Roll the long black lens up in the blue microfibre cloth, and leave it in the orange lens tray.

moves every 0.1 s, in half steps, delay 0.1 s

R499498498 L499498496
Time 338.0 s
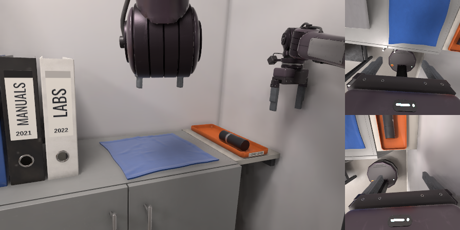C513 R593538454500600500589500546110e595497364 L492521424500600500589500546110e495495338

B500500504
B500501513
B499502526
L497500497 B499503539
B499503551
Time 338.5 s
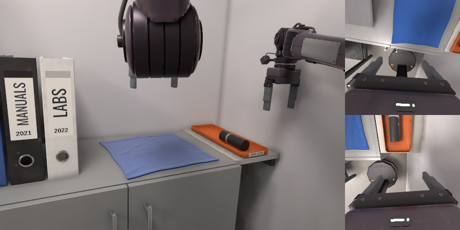C513 R583538456500600500585500553110e592497367 L484521419500600500585500553110e494495333

B499504560
B498504567
B498505572
R501498496 B498505574
B498505573
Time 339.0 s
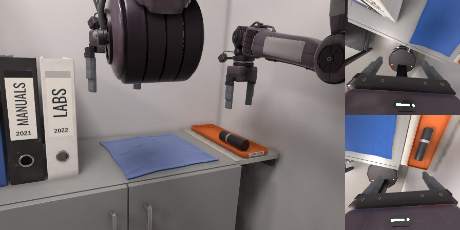C513 R552538458500600500571500571110e582497373 L464521399500600500571500571110e493495320

B498504571
B498504566
B498504559
B499504549
B499502538
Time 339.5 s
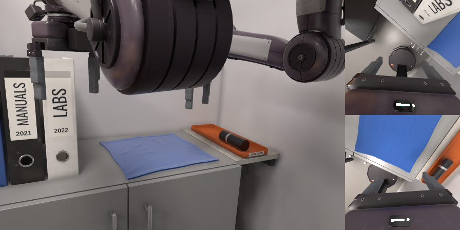C513 R518538452500600500551500586110e569497377 L448521373500600500551500586110e496495304

B499501526
B500501513
hold
hold
hold
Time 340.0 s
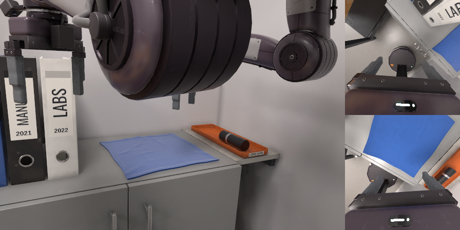C513 R510538449500600500545500589110e564497378 L445521366500600500545500589110e498495299

hold
hold
R509506503500506500495
R520516511500514500485
R530526518500524500500
R539532526500532500475
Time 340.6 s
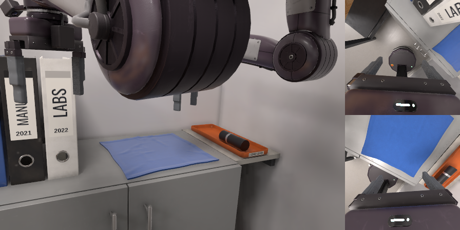C513 R512540451500600500549500587110e564497378 L445521366500600500545500589110e498495299

R545536531502534499500
R547540530502536499482
R550540533500536500500
R555538538500534500494
R566532547502530499500
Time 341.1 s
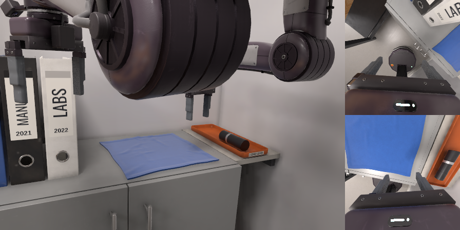C513 R524551460500600499575500567074e561498378 L445521366500600500545500589110e498495299

R577524556502524499497
R584516558502518499500
R585510560502512499497
R585508560500508500500
R582510559500508500500
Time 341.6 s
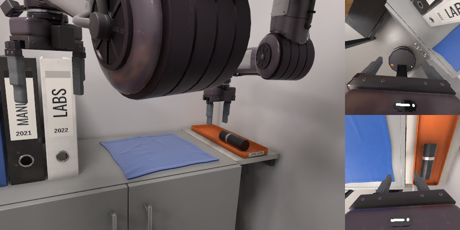C513 R544558476500600500587500549062e556498387 L445521366500600500545500589110e498495299

R576520552502508499500
R566528545502508499500
R542530527
R518528511502502499500
R506516498
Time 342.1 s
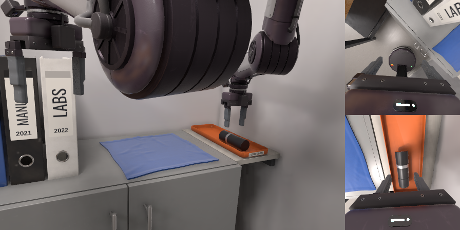C513 R562564490499600499590501544062e556495401 L445521366500600500545500589110e498495299

R501502496
hold
hold
hold
hold
R501498498
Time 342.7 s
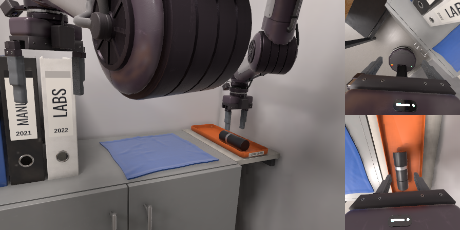C513 R563567490500600500590500543062e556495401 L445521366500600500545500589110e498495299

R503496495
hold
hold
hold
R499514496500500500497
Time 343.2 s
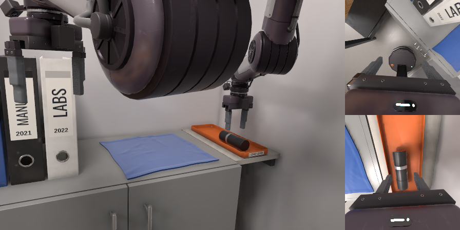C513 R563566490500600500590500543062e556495401 L445521366500600500545500589110e498495299

R498528494
R500538492500502500500
R500542492
R500538494
R501530498
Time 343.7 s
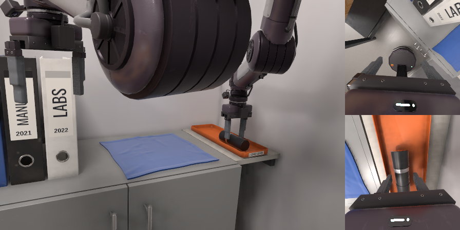C513 R563576489500600500591500542059e556495402 L445521366500600500545500589110e498495299

R501522498
R499516498500500500494
R499510496
R499502496502500499494
R499498496
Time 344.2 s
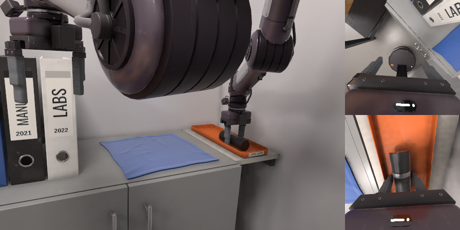C513 R563581489500600500591500542047e556494404 L445521366500600500545500589110e498495299

R501496496500500500494
R501498496
R501498498500500500494
R501494498
R501478498
R495456497
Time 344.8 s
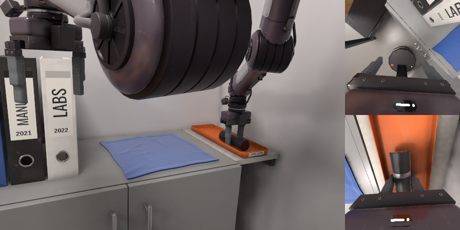C513 R562581488500600500591500542044e555495404 L445521366500600500545500589110e498495299

R475438493
R450434488
R423456481500498500500
R403484477500496500500
R394498475500496500500
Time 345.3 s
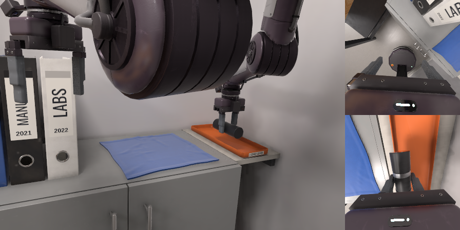C513 R552568486500600500590500543044e554496397 L445521366500600500545500589110e498495299

R394500475501496502500
R396498475
R396498475500498500500
R394498475500496500500
R397500476501496502500
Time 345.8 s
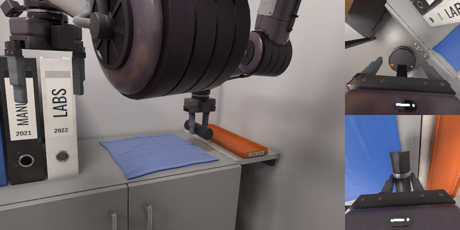C513 R520569479501600500589499546044e548496395 L445521366500600500545500589110e498495299

R405508476
R418520478500498500500
R450536486
R481546493501498502500
R499538496
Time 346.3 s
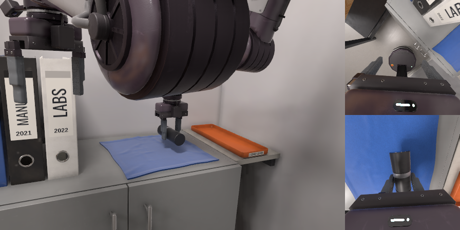C513 R500575474501600500588499548044e541494398 L445521366500600500545500589110e498495299

R501524498501500502516
R501510498500500500500
hold
hold
hold
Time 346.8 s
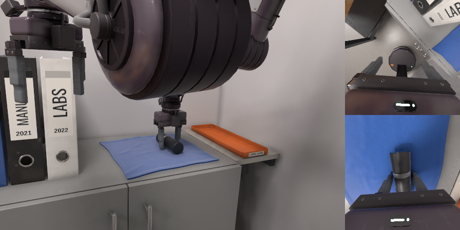C513 R499581474500600500588500548060e538493399 L445521366500600500545500589110e498495299

hold
R503482497
R504462499
R506442500
R514434504500500500485
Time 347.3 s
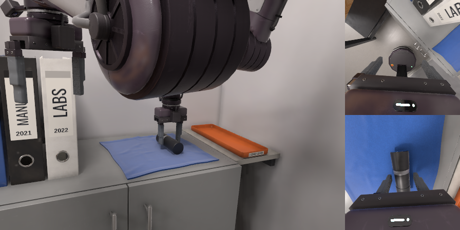C513 R500576474500600500588500548060e540494398 L445521366500600500545500589110e498495299

R541454519
R569486534500500500473
R576510538
R569524534500500500470
R548538521
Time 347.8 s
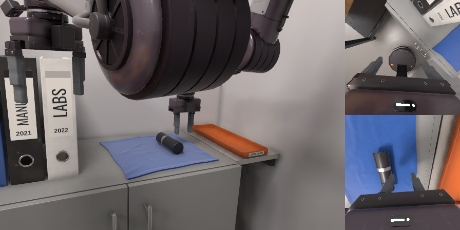C513 R514570482500600500588500548039e545495399 L445521366500600500545500589110e498495299

R526548509
R509542502e485492521
R502530499
R499514498
hold
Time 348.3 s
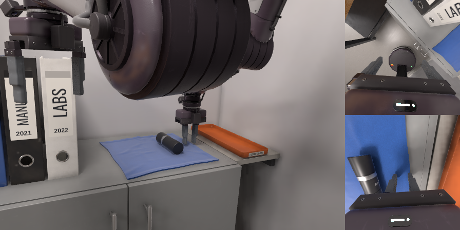C513 R519581484500600500588500548030e543493404 L445521366500600500545500589110e498495299

hold
hold
R501498496
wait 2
R501498496
hold
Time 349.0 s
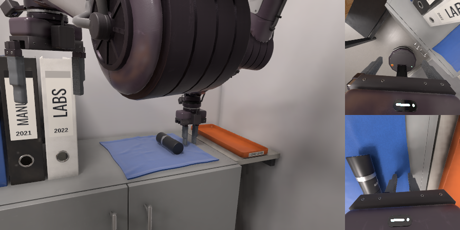C513 R519581484500600500588500548030e543493404 L445521366500600500545500589110e498495299

hold
hold
R501500498
R502502499
R502504499
R502504499
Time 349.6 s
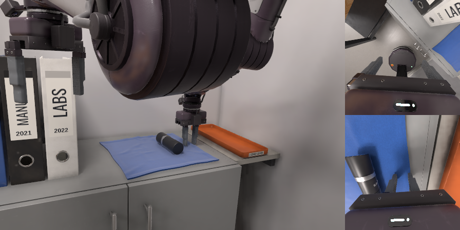C513 R519582484500600500588500548030e543493404 L445521366500600500545500589110e498495299

R501502498500500500470
R501502498
R501504498
R501504498
hold
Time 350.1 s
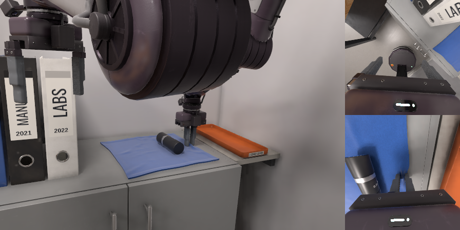C513 R519583484500600500588500548007e543493405 L445521366500600500545500589110e498495299

hold
R501506498
hold
hold
hold
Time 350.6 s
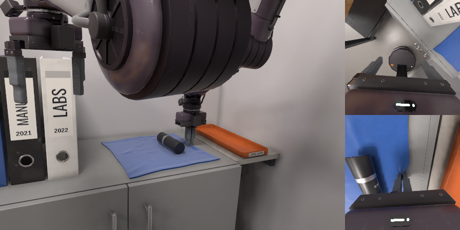C513 R519583484500600500588500548004e543493405 L445521366500600500545500589110e498495299

R489492491
R476478482
R465464479
R462454476
R462450476
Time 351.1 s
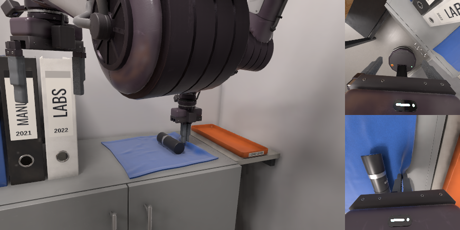C513 R512576481500600500588500548004e542494400 L445521366500600500545500589110e498495299

R462454476
R455470474
R447486470
R445494469
R445498469
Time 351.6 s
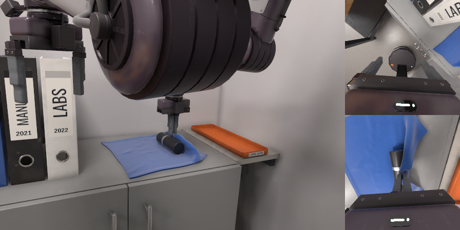C513 R500570474500600500588500548004e542495397 L445521366500600500545500589110e498495299

R444502467
R444504467
R449510469
R455518474
R468524483
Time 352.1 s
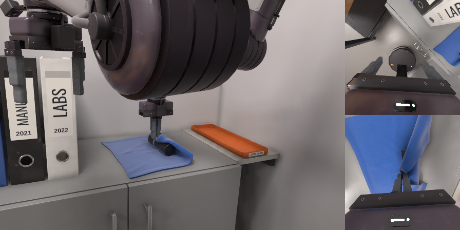C513 R486572466500600500588500548004e536493396 L445521366500600500545500589110e498495299

R482524489500500500510
R489514491
R491504490501500502520
R491500490
R494498493
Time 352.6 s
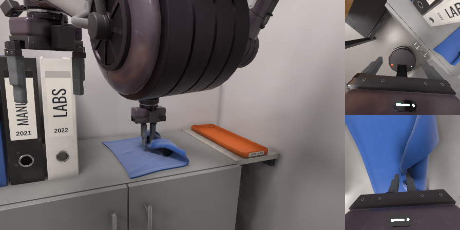C513 R480576463500600500588500548024e532492396 L445521366500600500545500589110e498495299

R497498497
R499494498
R499478498
R501458498502498499503
R511444503502492499500
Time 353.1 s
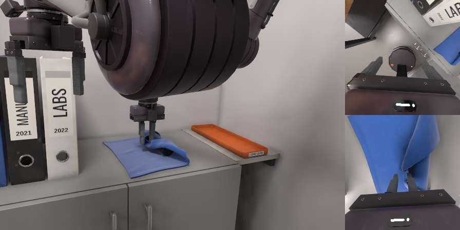C513 R479573463500600500588500548024e532492396 L445521366500600500545500589110e498495299

R522444510500484500508
R530464518500472500500
R538488524500466500510
R543500527499464498500
R542500527500462500506
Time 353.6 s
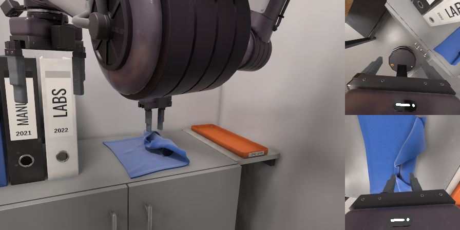C513 R487564468500600500574500567038e539494396 L445521366500600500545500589110e498495299

R541498525500462500500
R542498523500462500505
R543500525500464500500
R543500525500464500505
R540502523500466500500
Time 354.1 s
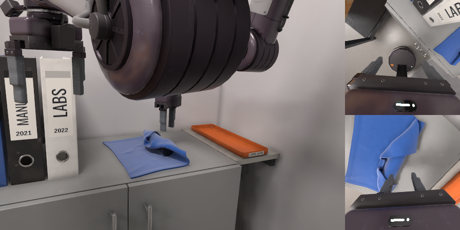C513 R499565477500600500543500590054e545495400 L445521366500600500545500589110e498495299

R535508521500470500500
R522518512500480500500
R509526503
R501518498
hold
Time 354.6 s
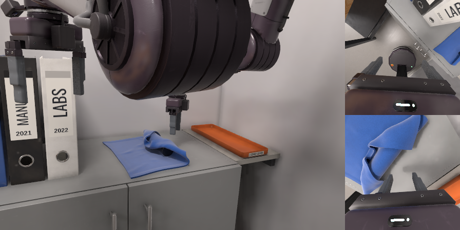C513 R504570480500600499528501596054e546494402 L445521366500600500545500589110e498495299

hold
R501498498
R501502498
R499514496
R496530495
R492540494
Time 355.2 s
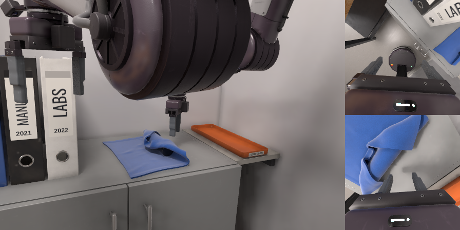C513 R504572480500600500528500596054e545494403 L445521366500600500545500589110e498495299

R489538493
R481512487
R470482482502498501500
R464470477
R463472474500500500500
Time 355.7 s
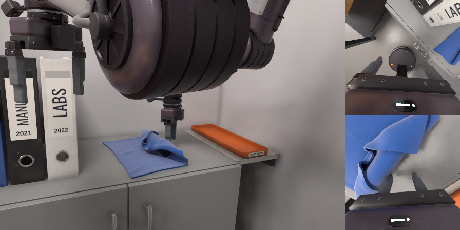C513 R498576477500600500528500596054e543494402 L445521366500600500545500589110e498495299

R459480475
R457484475
R457490475
R457494475
R455498474
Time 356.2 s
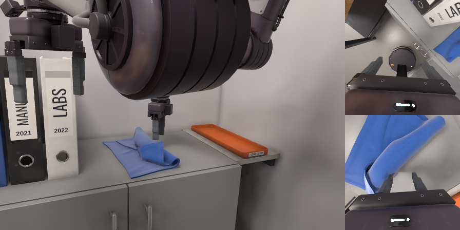C513 R488572472500600500528500596054e541493401 L445521366500600500545500589110e498495299

R454502472
R456504471
R456508471
R456510471
R458512471
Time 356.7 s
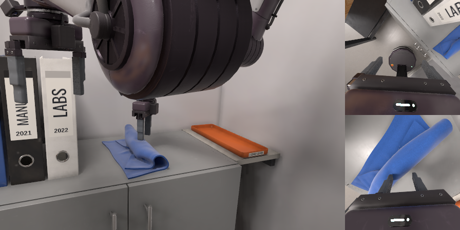C513 R476570465499600500528500596053e535492401 L445521366500600500545500589110e498495299

R460512470
R462510470
R460506470
R459506468
R459506468
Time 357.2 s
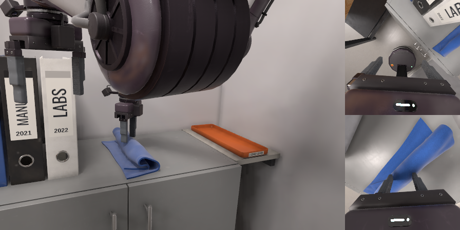C513 R463571459499600501528499596054e529490401 L445521366500600500545500589110e498495299

R462506470
R460504472
R460502472
R462498472
R467490474
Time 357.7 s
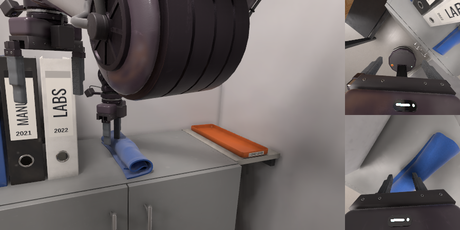C513 R451571452500600501528499596054e521485402 L445521366500600500545500589110e498495299

R483476484498504501500
R501466496500512500506
R517474501500522500500e503504489
R526490503500532500511
R526498505500536500500
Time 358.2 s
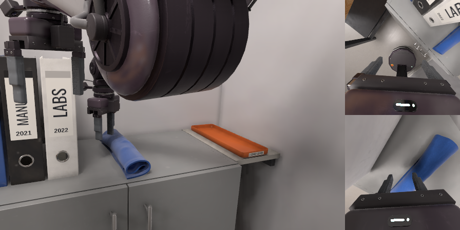C513 R449565449500600500540500592056e520486399 L445521366500600500545500589110e498495299

R525500505500538500506
R524500503500538500500
R526498503500536500504
R526496505500536500500
R526498505500536500504
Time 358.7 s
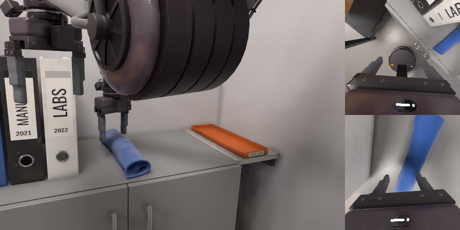C513 R454566451500600500567500575073e522487397 L445521366500600500545500589110e498495299

R524498503500534500500
R522498504500532500500
R517498501502524499500
R512498498501516498500
R506498498
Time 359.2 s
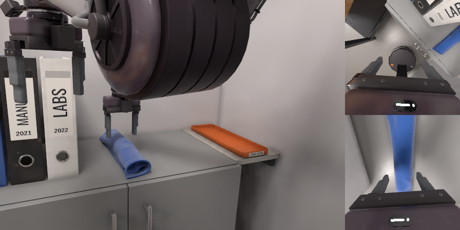C513 R460566452500600500587500550077e523488395 L445521366500600500545500589110e498495299

hold
hold
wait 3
R504496499
hold
hold
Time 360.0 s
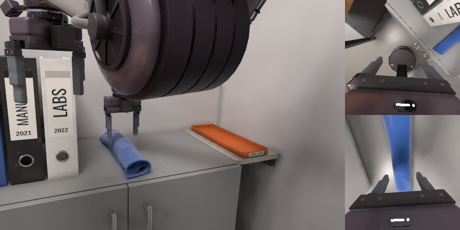C513 R461566453500600500588500548077e523488395 L445521366500600500545500589110e498495299

hold
R499518496
R497538497
R499548496
R499548496501500502500
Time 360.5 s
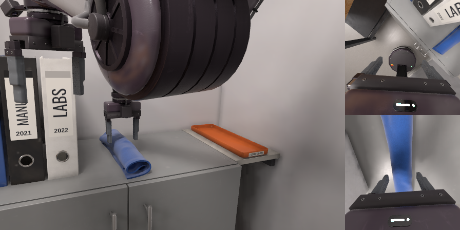C513 R460571453501600500588499548077e522487396 L445521366500600500545500589110e498495299

R501540496
R499528498
R501514498
hold
hold
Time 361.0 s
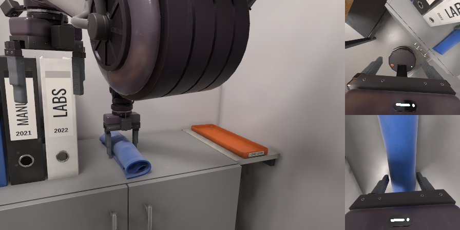C513 R460580452500600500588500548077e519485398 L445521366500600500545500589110e498495299

R501498498500500500494
hold
R502496499
hold
hold
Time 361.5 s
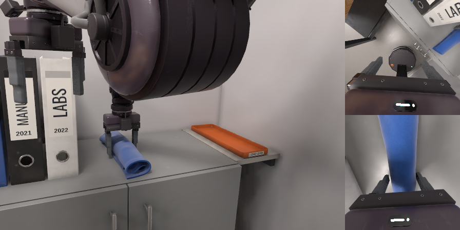C513 R460580452500600500588500548071e519485398 L445521366500600500545500589110e498495299

R503498497500500500494
hold
R501498498500500500494
hold
R501496498500500500494
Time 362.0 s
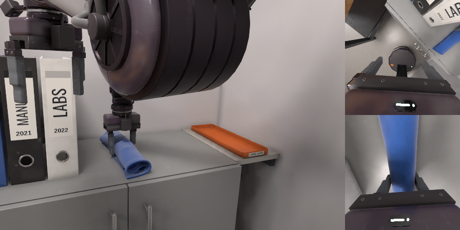C513 R460580452500600500588500548059e519485398 L445521366500600500545500589110e498495299

hold
R503498497500500500494
hold
R501496498500500500494
hold
R504498499502500499494
hold
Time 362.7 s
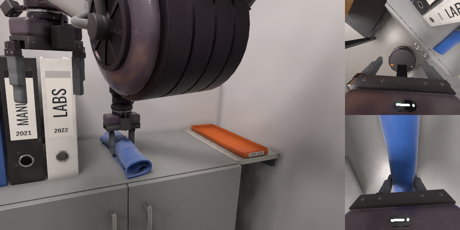C513 R460580452500600499588500548051e518485398 L445521366500600500545500589110e498495299

R501496498
hold
hold
R512482505
R526468511
R544456520
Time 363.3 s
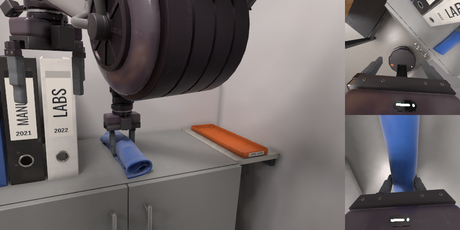C513 R461579453500600500588500548051e519486398 L445521366500600500545500589110e498495299

R561450530500502500500
R577462540
R587482545500502500500
R589494546500502500500
R589498546500504500500
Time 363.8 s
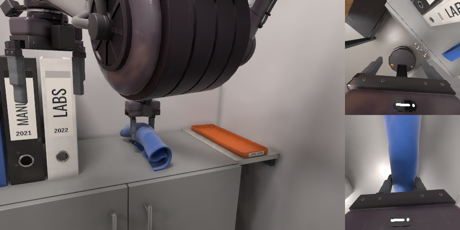C513 R481570464500600500588500547051e534493396 L445521366500600500545500589110e498495299

R589498546
R589496546502502499500
R589496546502502499500
R589496546500502500500
R589496546500504500500
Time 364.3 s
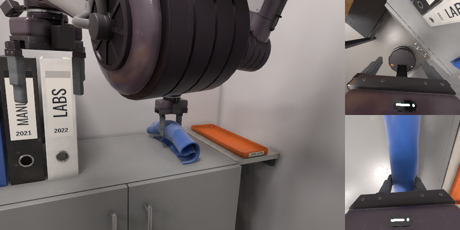C513 R502570477500600500589500545051e540494398 L445521366500600500545500589110e498495299

R587496545
R582494542502502499500
R574494536
R556496527
R536496516500502500500
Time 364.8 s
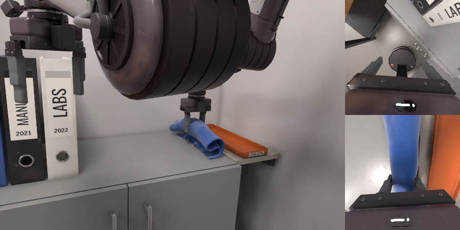C513 R525571490500600500590500544051e545493404 L445521366500600500545500589110e498495299

R516494506
R504494501
hold
hold
hold
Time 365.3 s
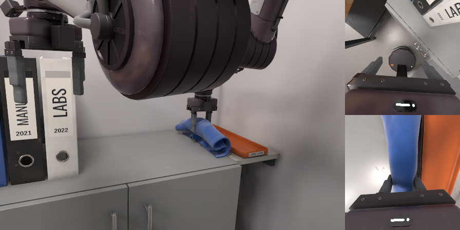C513 R530571492500600500590500543051e546493407 L445521366500600500545500589110e498495299

R516496504
R535496512
R555494523
R569496527
R574502530
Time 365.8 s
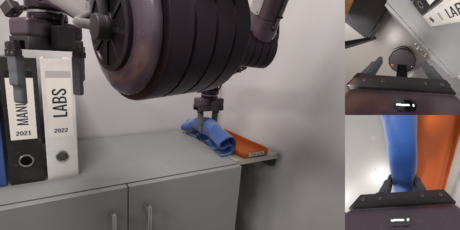C513 R538570497500600500590500543051e548492409 L445521366500600500545500589110e498495299

R569508527
R559514524
R549520519
R538518514
R530514510
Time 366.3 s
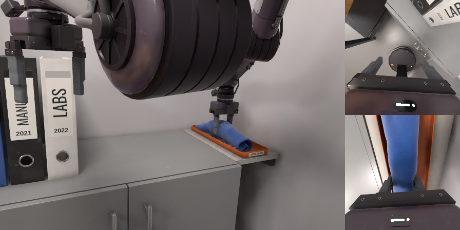C513 R555576504499600500590501543051e553488419 L445521366500600500545500589110e498495299

R525512507
R518510505502500499516
R511504503
hold
hold
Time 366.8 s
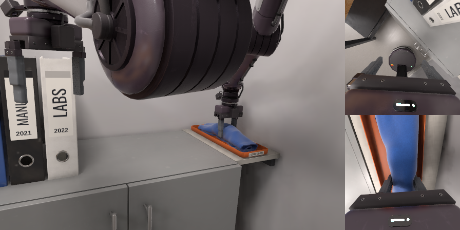C513 R559579507500600500590500543051e555485425 L445521366500600500545500589110e498495299

hold
hold
hold
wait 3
R498496494
hold
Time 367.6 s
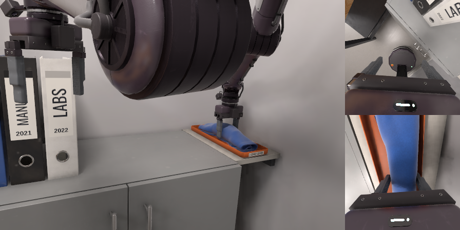C513 R559579507500600500590500543067e555485424 L445521366500600500545500589110e498495299

hold
hold
R501482498
R501462498
R498442494
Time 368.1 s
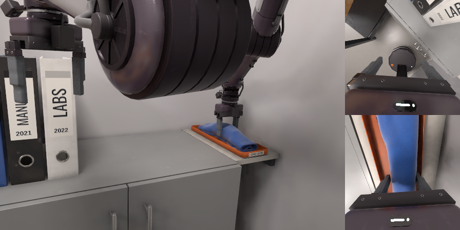C513 R559577507500600501590500543067e555485423 L445521366500600500545500589110e498495299

R492428494502500501509
R473426487510500505500
R455430482517500507517
R449438478519500509500
R451448481517500509519
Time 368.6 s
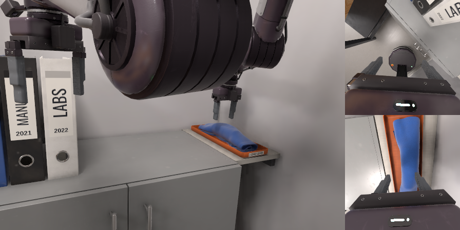C513 R552558504496599510590500543075e553492410 L445521366500600500545500589110e498495299

R462464486514500506500
R476476490509500503500
R490488495
R499496496501500502500
R501498498
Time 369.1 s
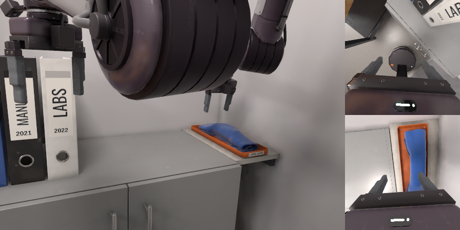C513 R545551501492598519590500543087e548495401 L445521366500600500545500589110e498495299

hold
hold
hold
hold
hold
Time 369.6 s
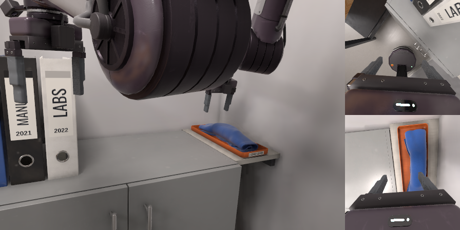C513 R545551501491598519590500543087e548495400 L445521366500600500545500589110e498495299

hold
hold
hold
hold
hold
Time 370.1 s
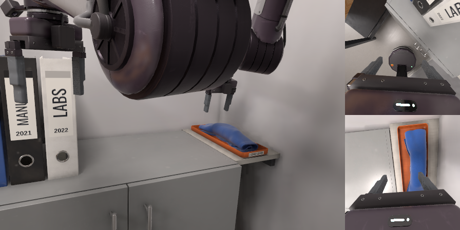C513 R545551501491598519590500543087e548495400 L445521366500600500545500589110e498495299

done
